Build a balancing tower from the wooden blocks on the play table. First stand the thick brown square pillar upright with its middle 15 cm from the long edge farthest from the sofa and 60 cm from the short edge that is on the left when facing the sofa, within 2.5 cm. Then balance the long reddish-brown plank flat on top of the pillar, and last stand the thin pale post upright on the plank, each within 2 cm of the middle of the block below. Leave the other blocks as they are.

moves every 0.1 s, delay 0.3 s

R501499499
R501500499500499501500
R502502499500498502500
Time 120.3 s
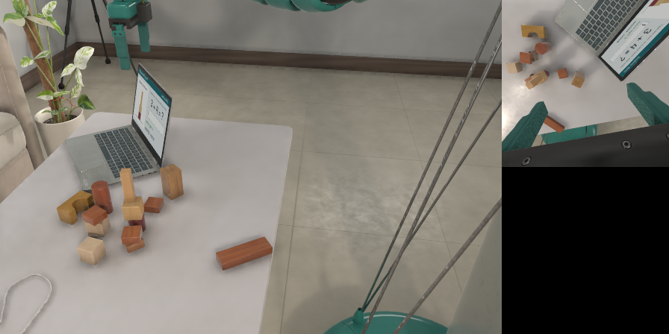C533 R433588486500600500515500599110e482531465

R502505498499496505500e515513516
R503508497499493508500e524520525
R505513496498490510500e532528531
R506517494497488512500
R506518494496487514500
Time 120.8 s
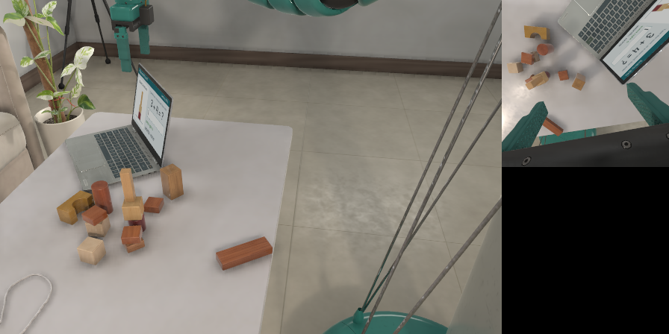C533 R433590486495600499511501599110e486533468

R506517493496487515500
R507518493496487515500
R506517493496486515500
R506517494496487515500
R506516493497487515500
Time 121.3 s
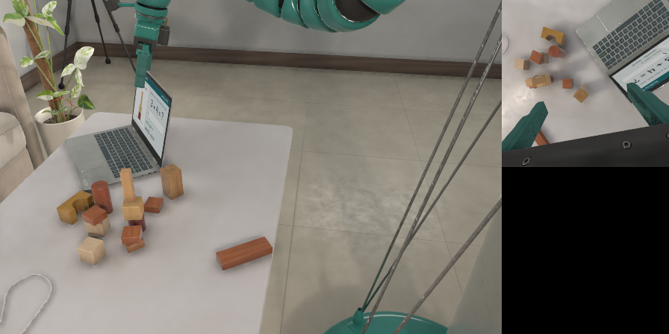C533 R436599483474596492488505599110e504547481

R506517493497487515500
R506516494497487515500
R507514495497488514500
R506513495497489512500
R505510496498492509500
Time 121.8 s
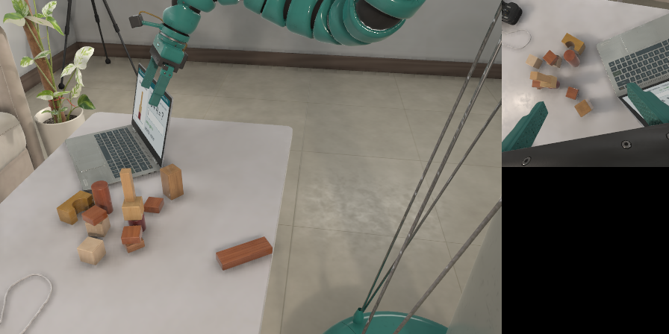C533 R439609480455586478463504593110e521560486

R502505497499495506500
R501502497500497504500
R501500499
hold
hold
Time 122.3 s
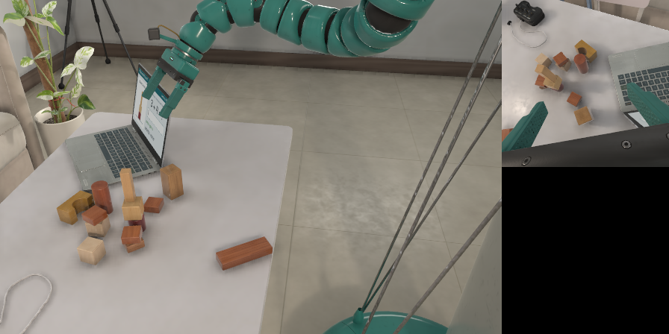C533 R441614478446577468449501586110e530569486

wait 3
R501498498
hold
hold
R501500499500500500465
R502503499501500499500
R503507498501499498500
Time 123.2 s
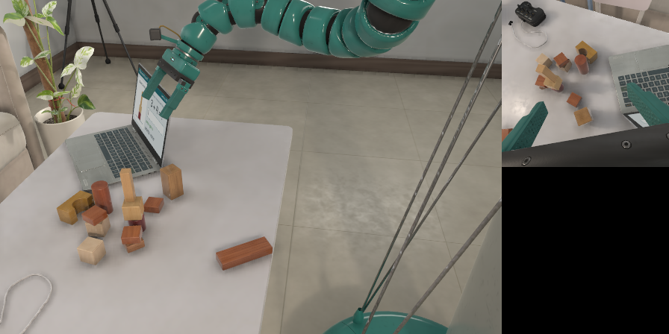C533 R441614477445576467448499586110e530570486

R506515498503497496500
R508524497505496494500
R510533496506495492500
R512540496507494490500
R514544497508494489500
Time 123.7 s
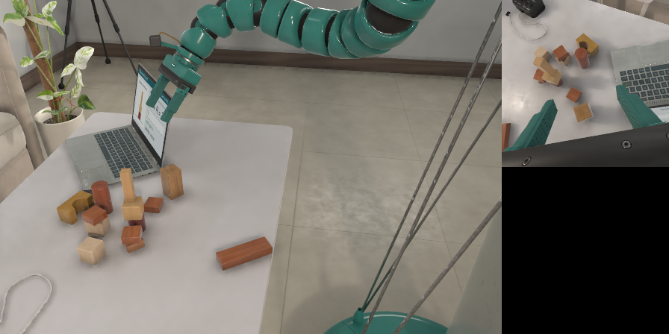C533 R443619477449580468446499584075e530571486

R514542496508494489500
R512536497507495491500
R510528497506496493500
R506518497505497495500
R504511498503498497500
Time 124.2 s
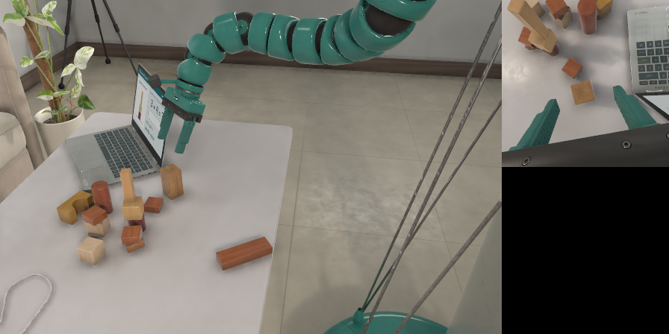C533 R449641475468591473437501578075e524575480

R502505499
hold
hold
hold
R500502499
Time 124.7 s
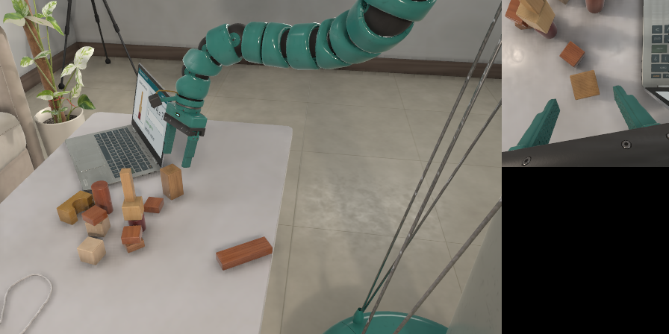C533 R451649475474594477434500575075e520577476

R499506498501499500500
R497511496
R495515495501498500500
R495518495
R495519495
R495518494
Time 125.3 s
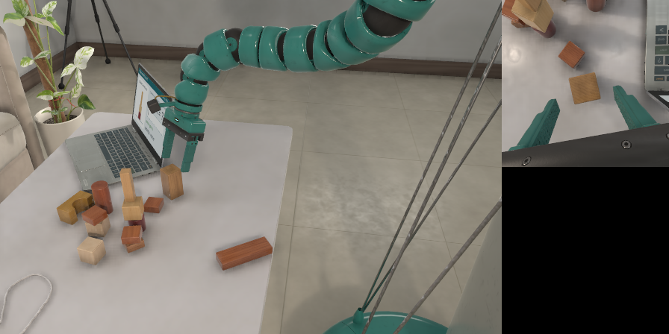C533 R450653474474594477433500574075e519579475

R496518495
R498514496
R499508497
R499503498
hold
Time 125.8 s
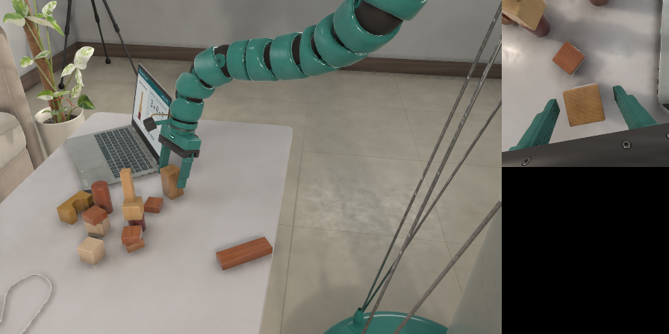C533 R447663471475594477432500574075e513582469

R500499499
R500499499500500500460
R500499499500500500460
R500499500500500500460
R501499500500500500460
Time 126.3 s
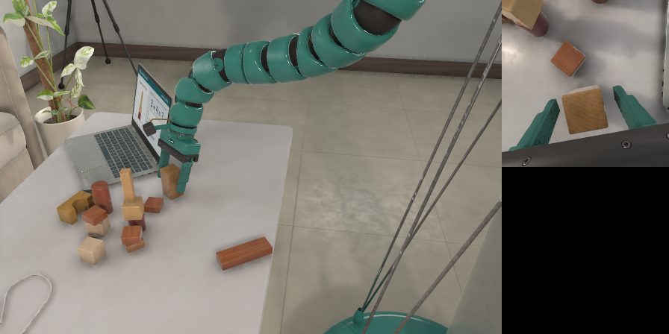C533 R447665471475594477432500574075e511583468

R500499500500500500460
R500499499500500500490
R500499499501500500490
R501499499501500500490
hold
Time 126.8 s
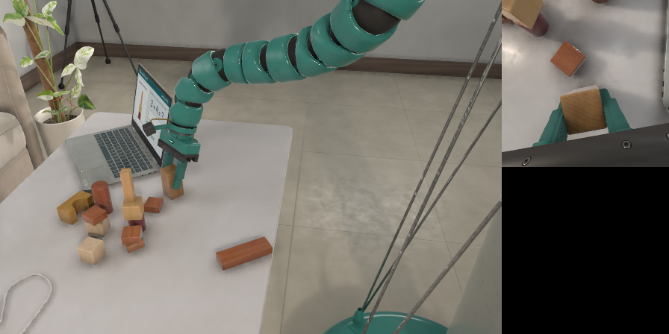C533 R446665471475594477432500574039e511583468

hold
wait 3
R500494500
R500488500
R500478498
R502471493e510488509
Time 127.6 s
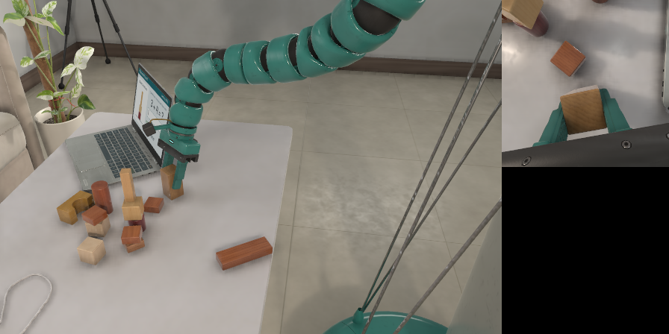C533 R446665471475594477432500574039e511583468

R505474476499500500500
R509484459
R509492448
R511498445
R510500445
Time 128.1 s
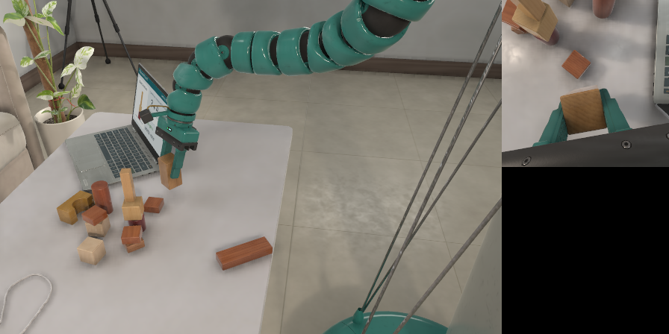C533 R447654467475594478433499574039e516579470

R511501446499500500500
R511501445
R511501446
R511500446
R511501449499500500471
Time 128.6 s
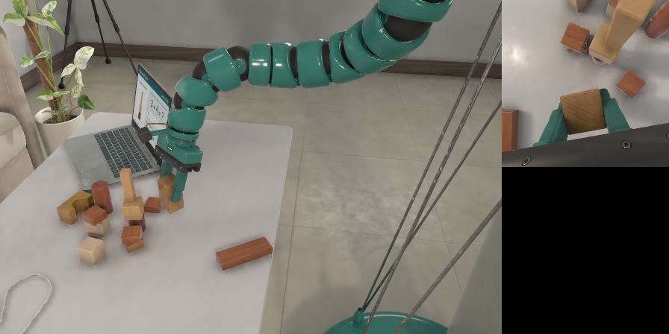C533 R452652439475594478433499574039e523583461

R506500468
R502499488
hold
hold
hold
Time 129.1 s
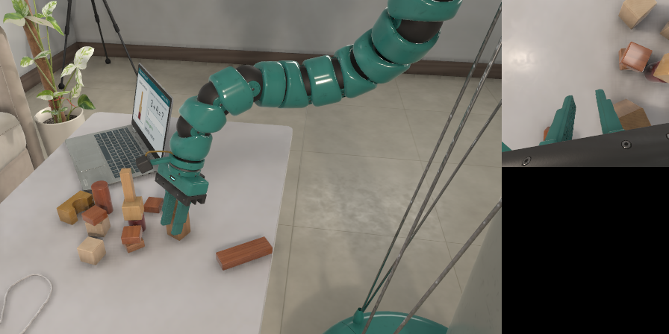C533 R457653415474594477433500574029e525588448

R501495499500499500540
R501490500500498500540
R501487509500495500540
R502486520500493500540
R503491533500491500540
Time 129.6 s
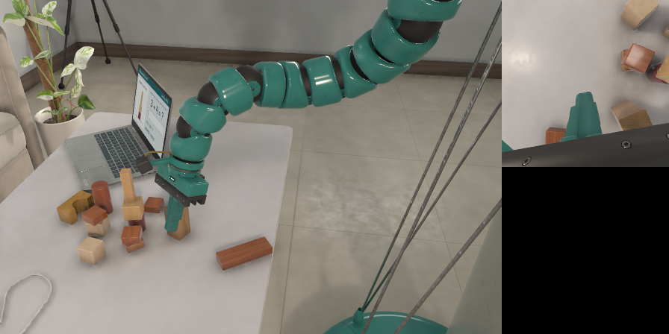C533 R457652414475594477432500574000e525588449

R504497541500490500540
R504502540500490500539
R504503534501492500500
R503502523501495500500
R502501513500497500500
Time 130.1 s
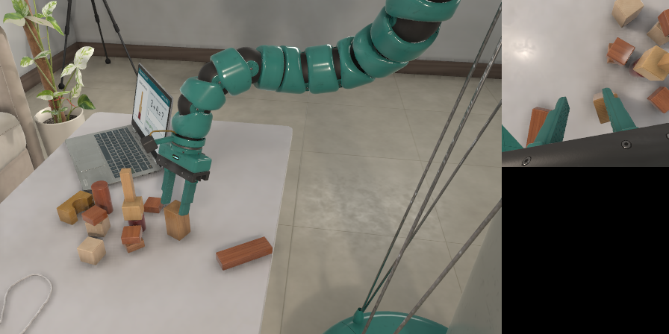C533 R458647427478594473423500564055e525583458

R502501506500498500500
R501500502
hold
hold
hold
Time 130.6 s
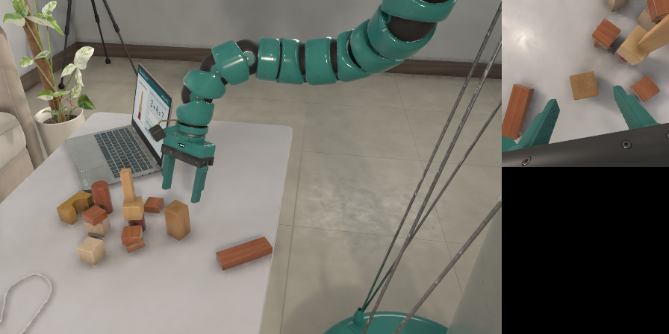C533 R459649438480594471417500556075e526582465

R500503498
R499507497501501500500
R498512495
R497516493500501500500
R497518492500501500500
R496519493
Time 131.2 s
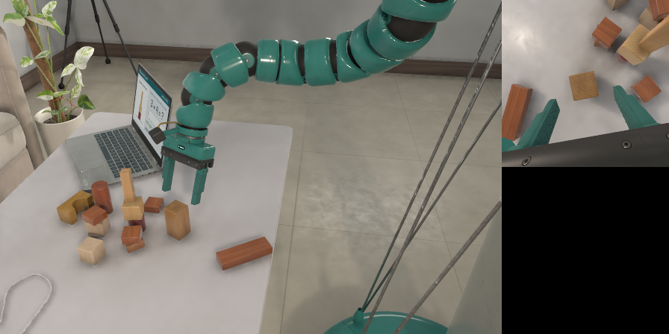C533 R459650438481594472418500557075e526583464

R497519493
R496517493
R497513495
R498509497
hold
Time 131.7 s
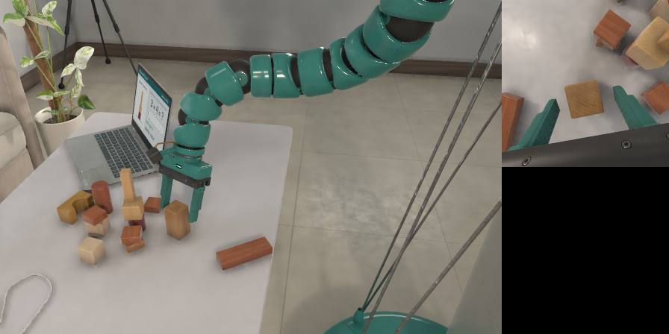C533 R457661435481594472418501558075e523587458

hold
R501499499
R501499499501500500460
R500500499500500500460
R500500499500500500460
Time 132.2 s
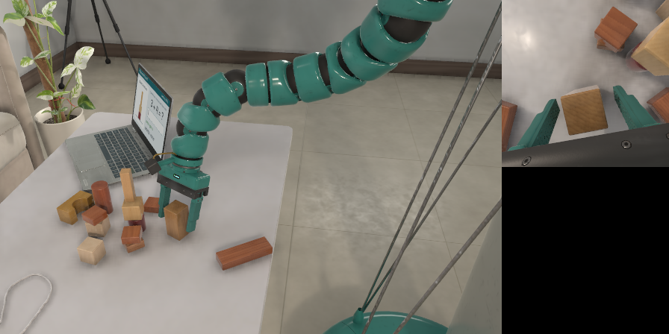C533 R456665433481594472418500558075e521589456

hold
hold
R500499500500500500460
R500499500500500500490
R500499499500500500490
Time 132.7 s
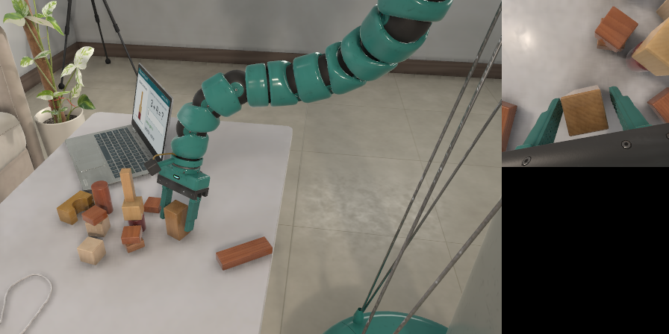C533 R456665433481594473418500558065e521589456

R501499499500500500490
hold
hold
hold
hold
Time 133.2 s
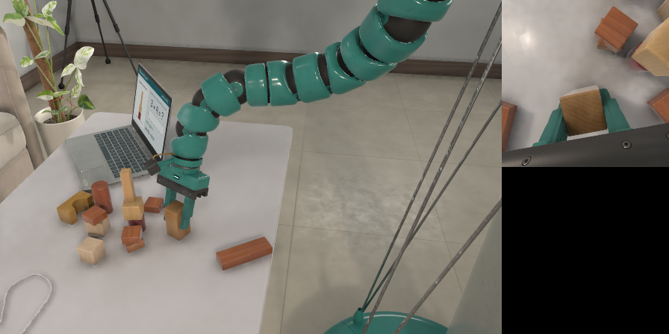C533 R456665433481594472418500558039e521589456

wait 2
R500495499
R500489499
R501479499
R501472495
R503475480e502492500
R505483462e501497489
R508492451e501502480
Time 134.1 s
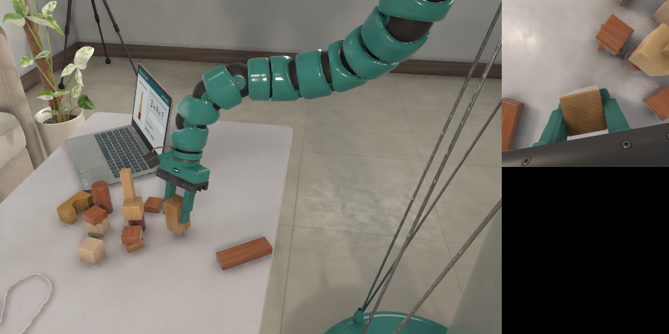C533 R456659433481594473419500558039e522587457

R508497448
R509501448
R509501448
R509500447499499501500
R508500448
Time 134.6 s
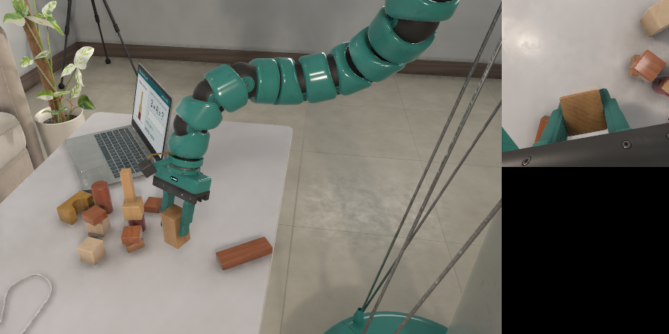C533 R459653412481594473418500558039e523586450

R508501448
R508502451
R508505458
R506509468
R504510481
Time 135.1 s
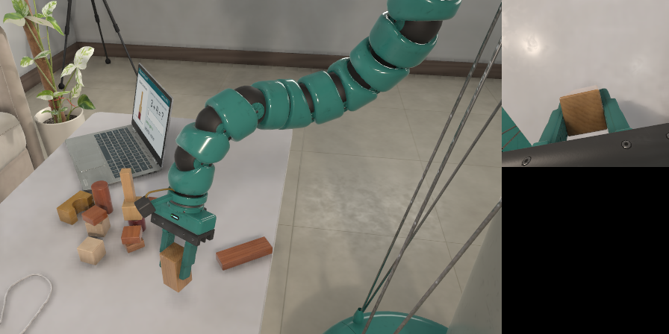C533 R462654387480594472418500557039e523590433

R502509493
R502505499
hold
hold
hold
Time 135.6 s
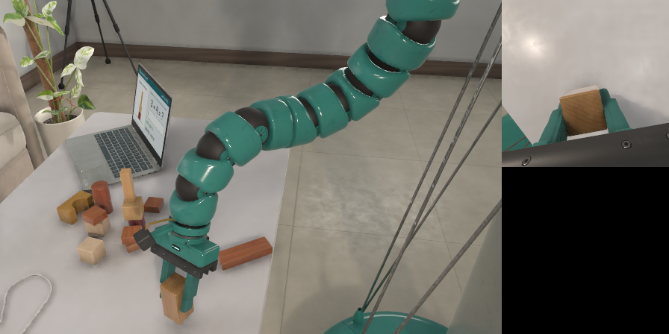C533 R465659373480594472418500557039e523593422

R500504500
R500508500501500500500
R500509499
R500508498
R500507499
R501506500
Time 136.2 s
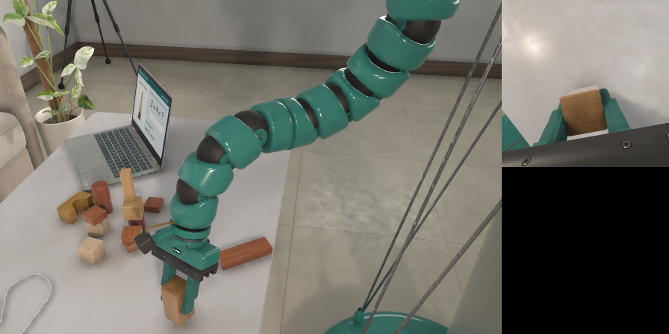C533 R465661374481594472418500557039e523593422

R501504500
R501502500
hold
hold
R500500499500500500536
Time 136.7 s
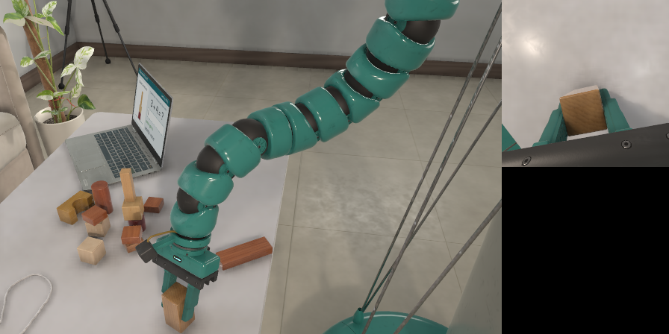C533 R465665373480594473418500557039e523594421

hold
hold
hold
hold
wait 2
R501495501
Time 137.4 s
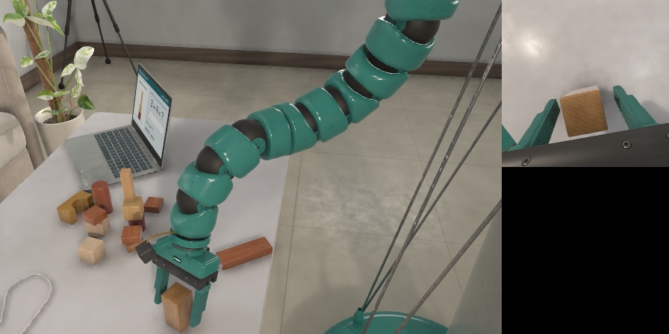C533 R464665373481594472418500557075e522594421

R502489501
R503481502
R504473504500501500500
R505463506501504498500e500488509
R509461511504507495500e498485507
R517476523505510494500
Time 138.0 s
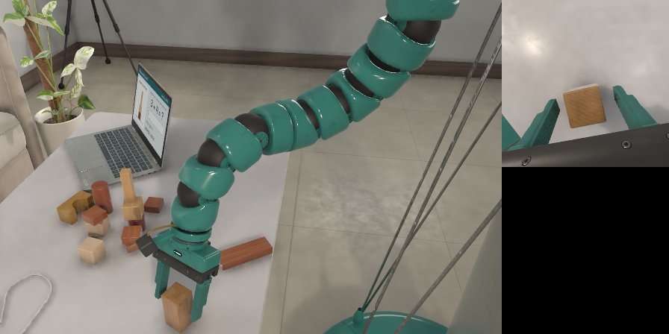C533 R465661374481594473418500557075e523593422

R525495535505511494500
R530509540506512493500
R531515541506512492500
R531519541506513493500
R530518541506512493500
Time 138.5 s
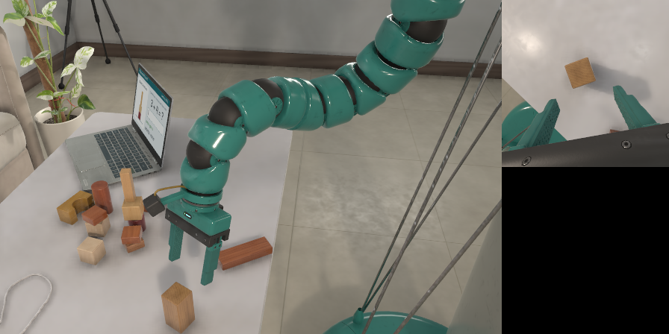C533 R471647382483596479426501567075e527589429

R531518540506512493500
R530518538506512493500
R526515532505510494500
R521512526504508495500
R514508519503505497500
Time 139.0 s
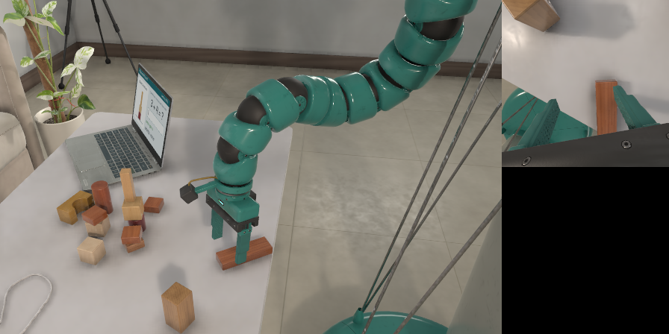C533 R488656405493599493444502583075e540592437

R509505511502503498500
R504502504
R501500501501501500500
hold
hold
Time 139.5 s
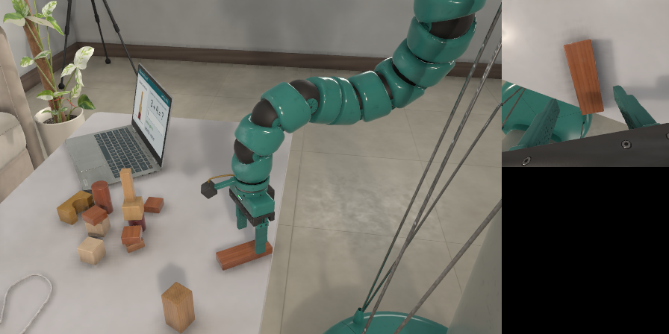C533 R498661417499600499455501589075e547594442

hold
hold
hold
R500500499
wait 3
R499502499
R497505499
R496510499
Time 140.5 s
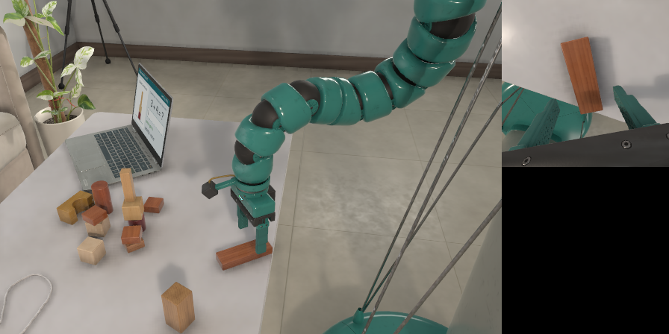C533 R498662418500600500456500590075e547594442

R495514498
R495516497
R495516497
R495512497
R497507498
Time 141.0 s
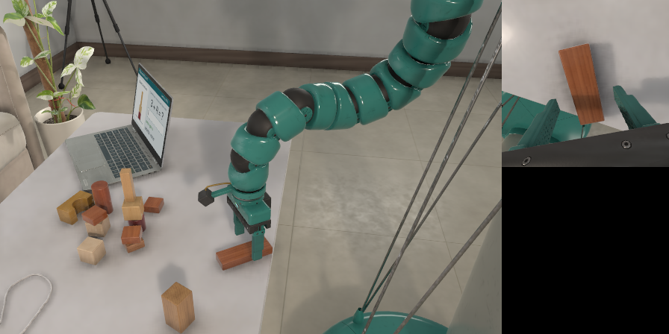C533 R496667417500600500456500590075e546595441

hold
hold
R500500499500500500460
R500500499500500500460
R500500499500500500460
hold
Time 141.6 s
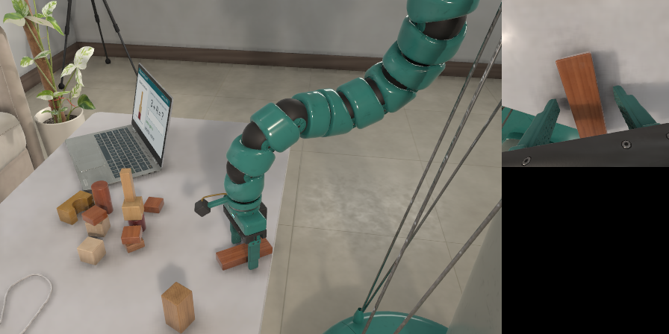C533 R494672416500600500456500590075e543597439

R501500500500500500460
R501500500500500500460
hold
hold
R500500499
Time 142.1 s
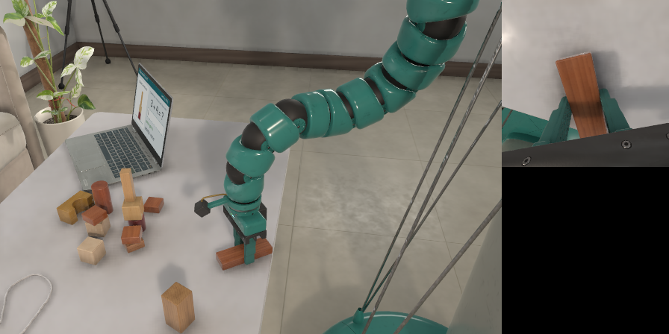C533 R494672416500600500456500590039e543597439

hold
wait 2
R500495499
R500489499
R500480500e499493505
R500472499e498490505
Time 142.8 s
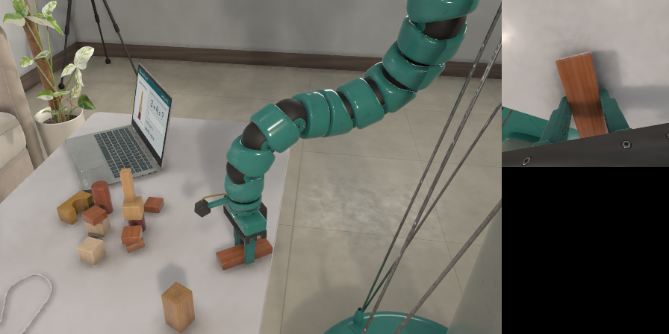C533 R494672416500600500456500590038e543597439

R497462495
R494459489
R485464478
R478474468e467490480
R473481460e457487482
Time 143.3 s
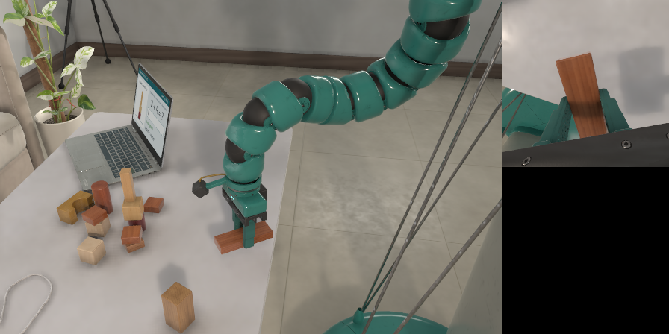C533 R494660416500600500456500590038e543593440

R472487457e454484484
R471489457e454482482
R472489457500501501500e456479479
R472489458e459477475
R473491459e467480469
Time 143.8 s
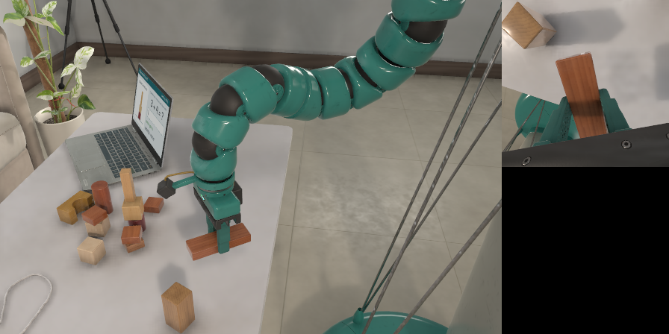C533 R481647397501600500456500590038e525586432

R476495464e477487468
R483501473
R490505485
R496508494
R500506500
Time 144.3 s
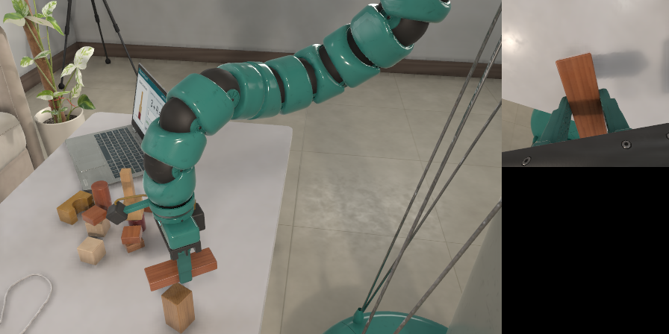C533 R467644377501600500457500590038e506577417

hold
hold
R500500500
hold
R501502500
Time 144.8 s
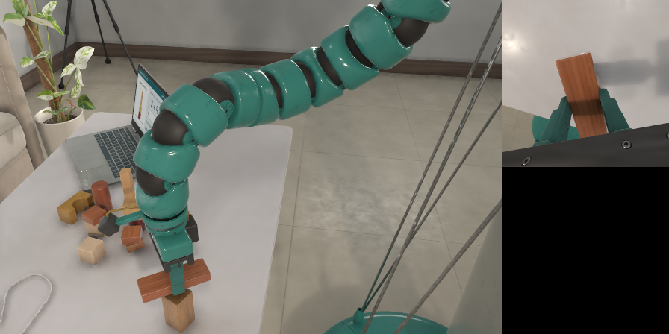C533 R465646374500600500457500590038e505577412

R501505500
R501508500
R501510500
R501509499499500500500
R501507498
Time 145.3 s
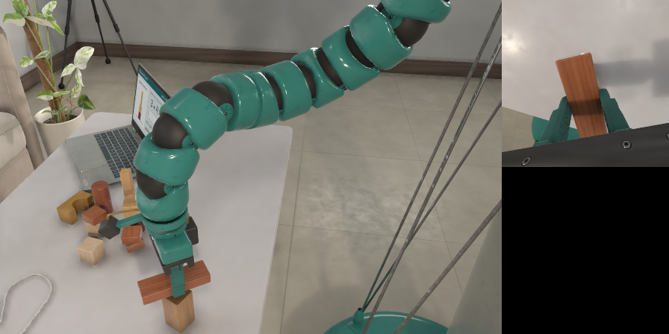C533 R465648375500600500457500590038e505577412

R501505499
R501503499
hold
hold
R500500500
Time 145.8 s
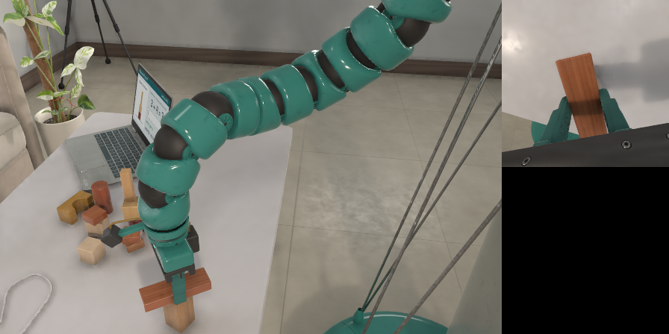C533 R465652375500600499457501590038e505579411

hold
hold
R501500500500500500537
hold
R501499499
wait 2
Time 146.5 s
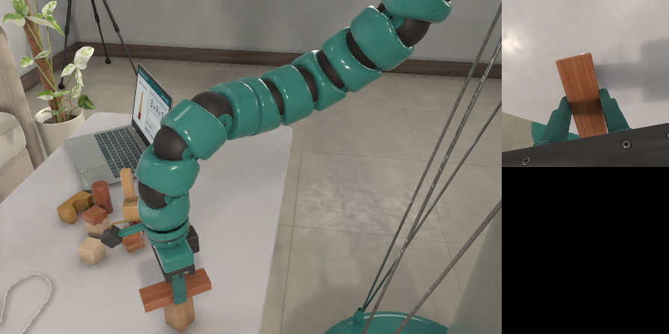C533 R465653374500600499457501590038e505579411

R500500500
hold
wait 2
R501494499
R501488499
R500478499500501501500
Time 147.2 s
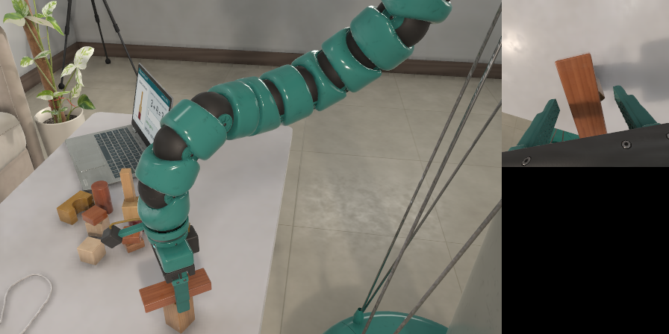C533 R465653375500600499457501590075e505580411

R499470502500502502500
R493468515499503504500
R486471529499505505500
R481476541499506505500e497487539
R479480545498506506482e498488541
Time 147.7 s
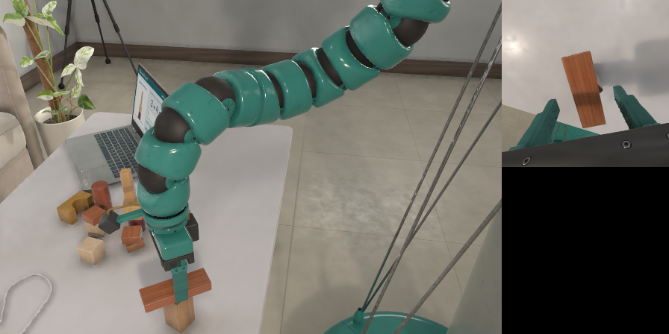C533 R465644375499600499458500591075e505577414

R478483548498506506500e501489542
R478483548498506506500
R477483547499506507500
R477485547499506507500
R478489547498506507500
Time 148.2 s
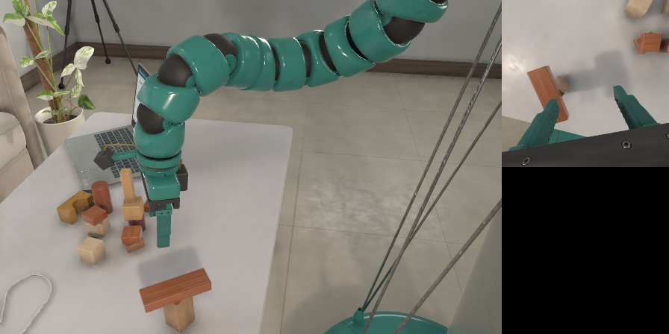C533 R456632395488599497467499594067e505571433

R478493549498506507500
R478498549498506507500
R478502546499506506500
R481505540499505506500e503498519
R485506533499504505500
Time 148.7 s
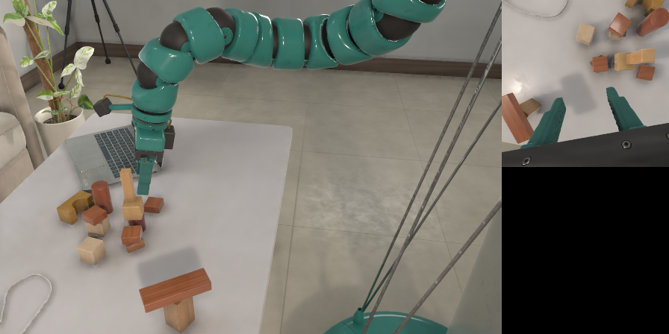C533 R444625420476597495477499597057e507567451

R490504522500503504500
R494503513500502503500
R498501506
hold
hold
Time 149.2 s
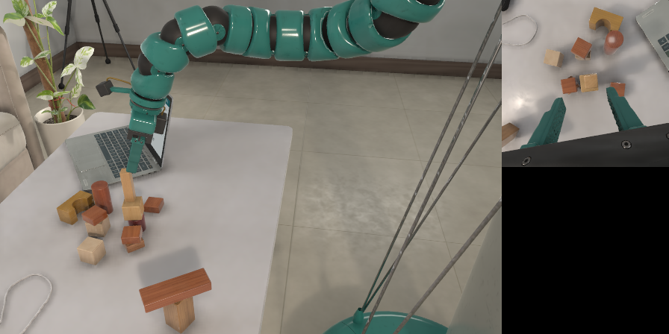C533 R435628440467594495486500599057e509566460

hold
hold
hold
R499503499500502500500
R498507499500504500500
R496512498500506500500
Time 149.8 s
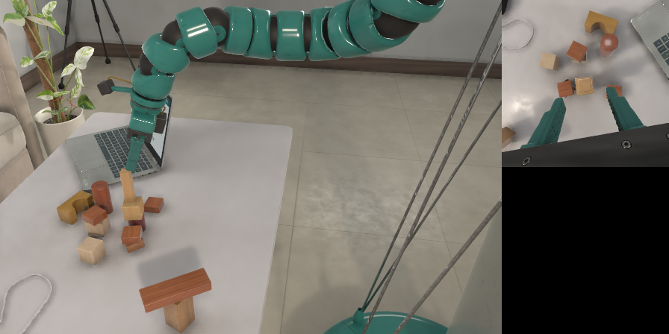C533 R434628441466594495486500599057e509567460

R494516498500507501500
R494520498500505500500
R495521499501502500500
R493519499
R493518499
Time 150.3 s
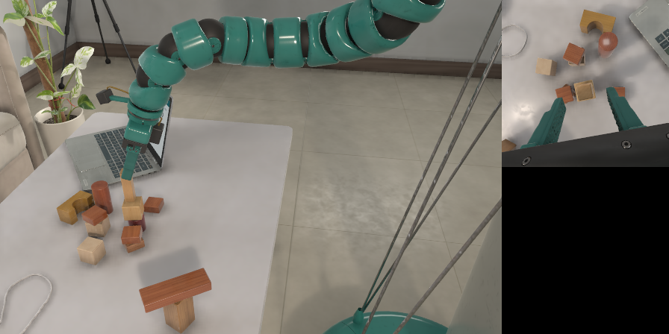C533 R432634441466594498494500600057e508570457

R496514499
R499509500
R500505500
hold
hold
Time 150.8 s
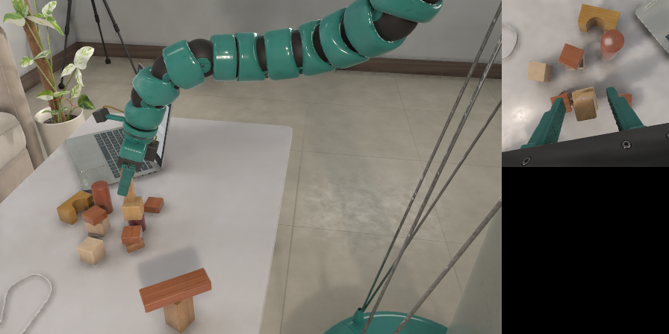C533 R428644441466594499496500600057e505574451

R501499500500500500460
R501499500500500500460
R500500500500500500460
R500500499500500500460
R500499499500500500475
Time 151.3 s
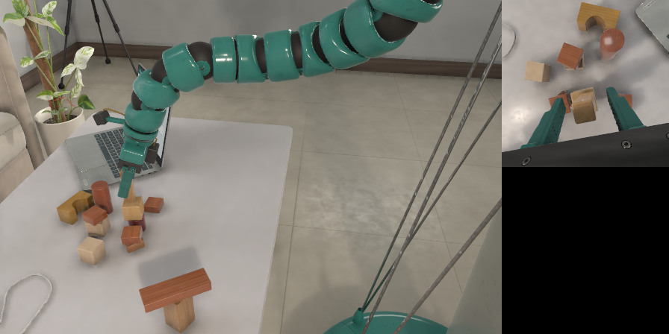C533 R428645441466594499496500600057e505575451

hold
hold
hold
hold
hold
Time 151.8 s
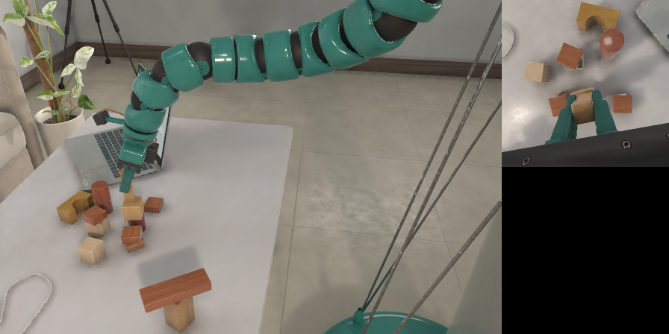C533 R428645441466594499496500600020e504575451

R501494499
R501488499
R501478498
R504472495
R511474480
R519481463e507494496
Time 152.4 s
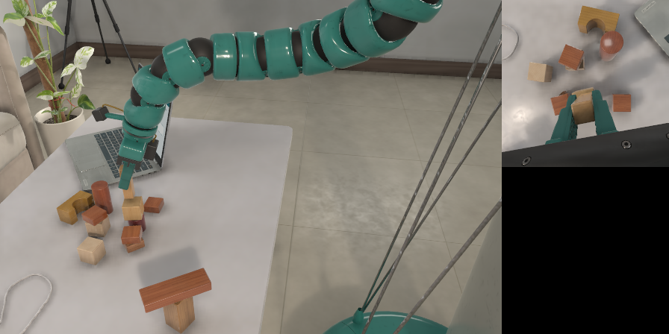C533 R428642441465594499496500600020e505574451

R524489453
R525494451
R525498452
R526498451
R525497450
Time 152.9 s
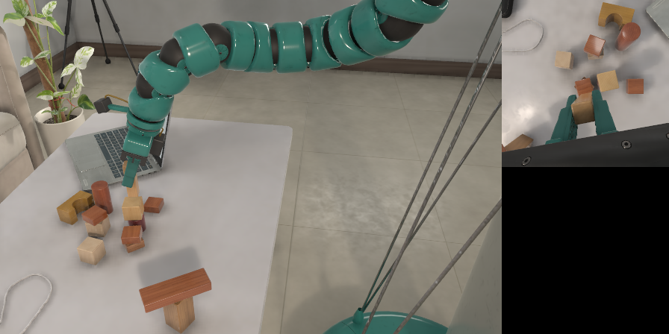C533 R435632428465594499496499600020e508570451

R525496450e505505474
R526498450e504505472
R526497450e505505470
R526498452e506506468
R525500453e506506467
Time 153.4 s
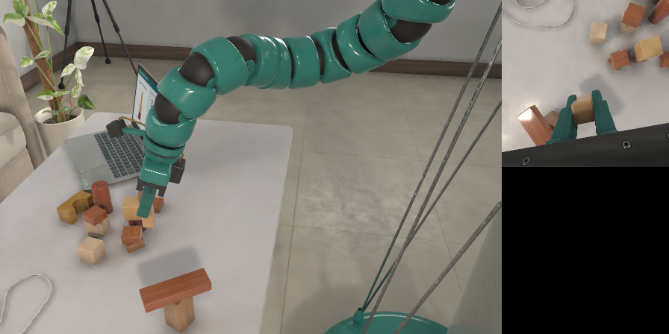C533 R450631401465594499496500600020e512574440

R522503459e506506471
R518507468e506507476
R511509481e504506486
R505509492
R502506499
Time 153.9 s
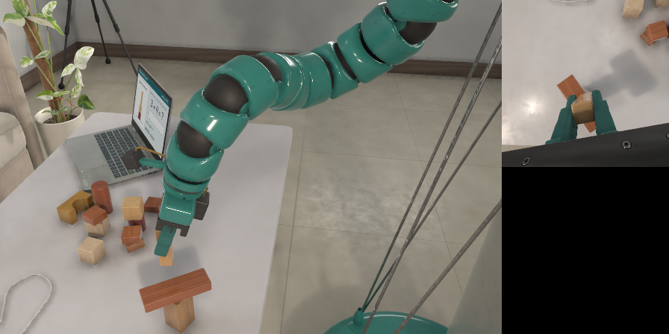C533 R462631377466594499496500600020e515577423

R501502500
hold
hold
R500503500
R500507500500501500500
R501509500
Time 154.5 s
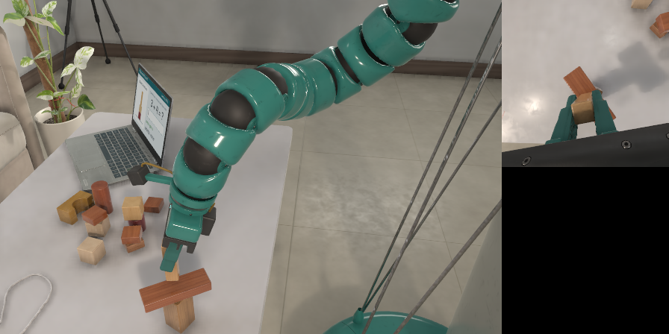C533 R463634374466594499496500600020e517579420

R501509499
R501508499
R501506498
R501504499
hold
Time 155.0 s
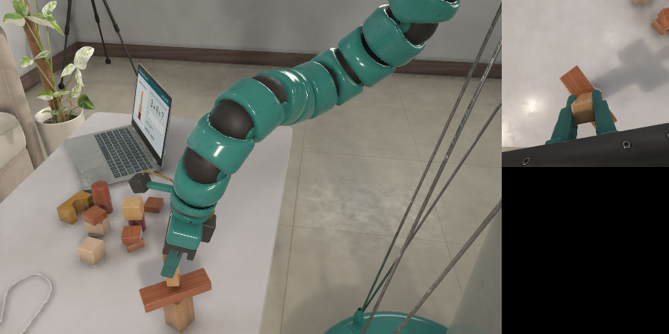C533 R463638375466594499497500600020e517581419

R500501500
hold
hold
R501500500500500500537
hold
R500499499
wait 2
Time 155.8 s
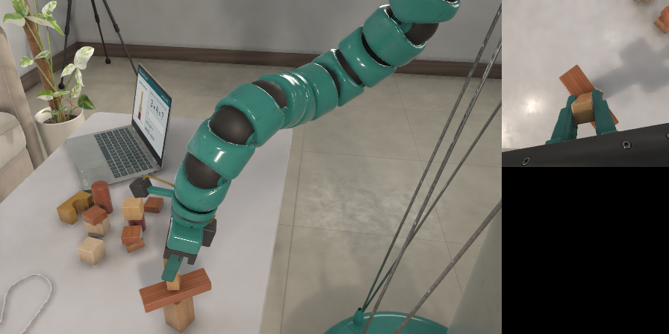C533 R463640374466594499497500600020e518582419

R501500500
hold
hold
hold
R501496499500500500540
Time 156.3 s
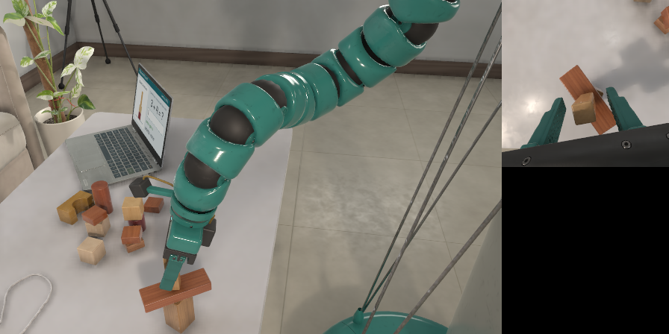C533 R463640374466594499497500600057e518582419

R502491499500500500540
R504483500500500500540
R505475499500499500540
R508467499500499500540
R512462500500500500530e495481506
R520464500e495478511
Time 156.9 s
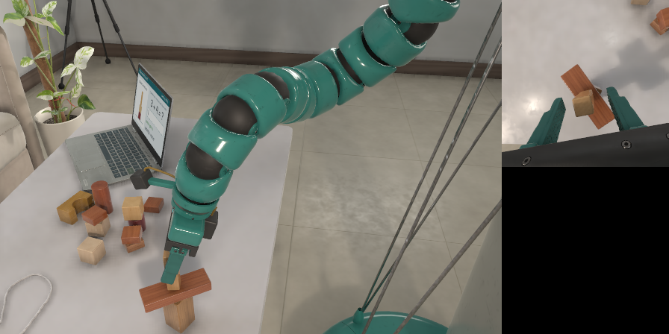C533 R464635375466594499497500600069e518580420

R529472500e498479512
R531482501e502485510
R527489501e502488508
R520494499e501492505
R513496499e500494503
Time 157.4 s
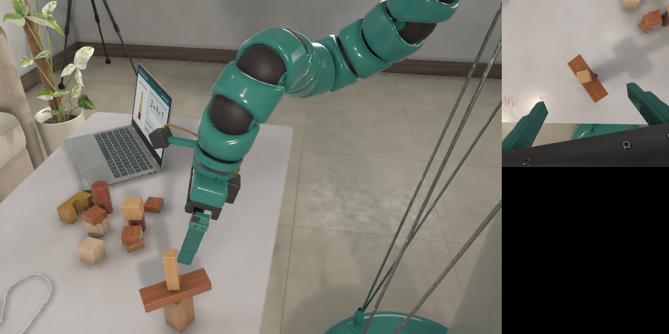C533 R475618375465594498496501600110e517571424

hold
hold
hold
hold
hold
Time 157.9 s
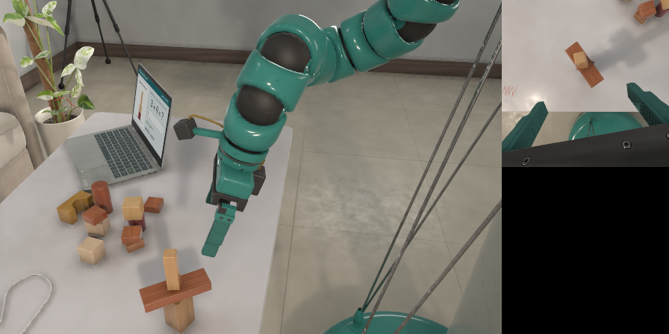C533 R482616375465594498496500600110e518567427

hold
hold
hold
hold
hold
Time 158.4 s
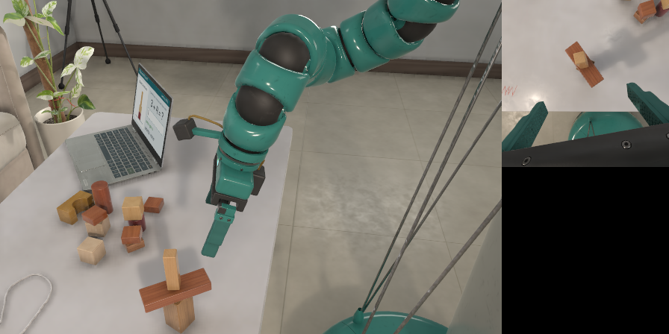C533 R482616375466594498496500600110e518567427

hold
hold
hold
hold
hold
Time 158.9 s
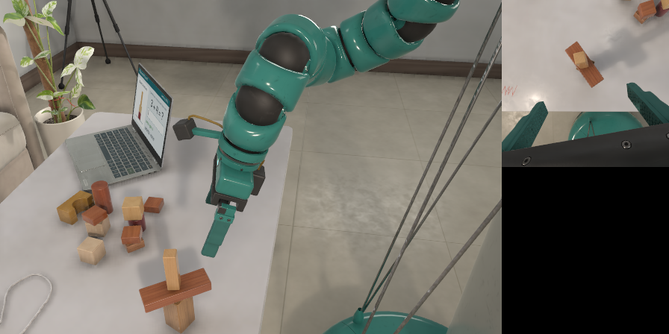C533 R482616375466594498496500600110e518567427

done
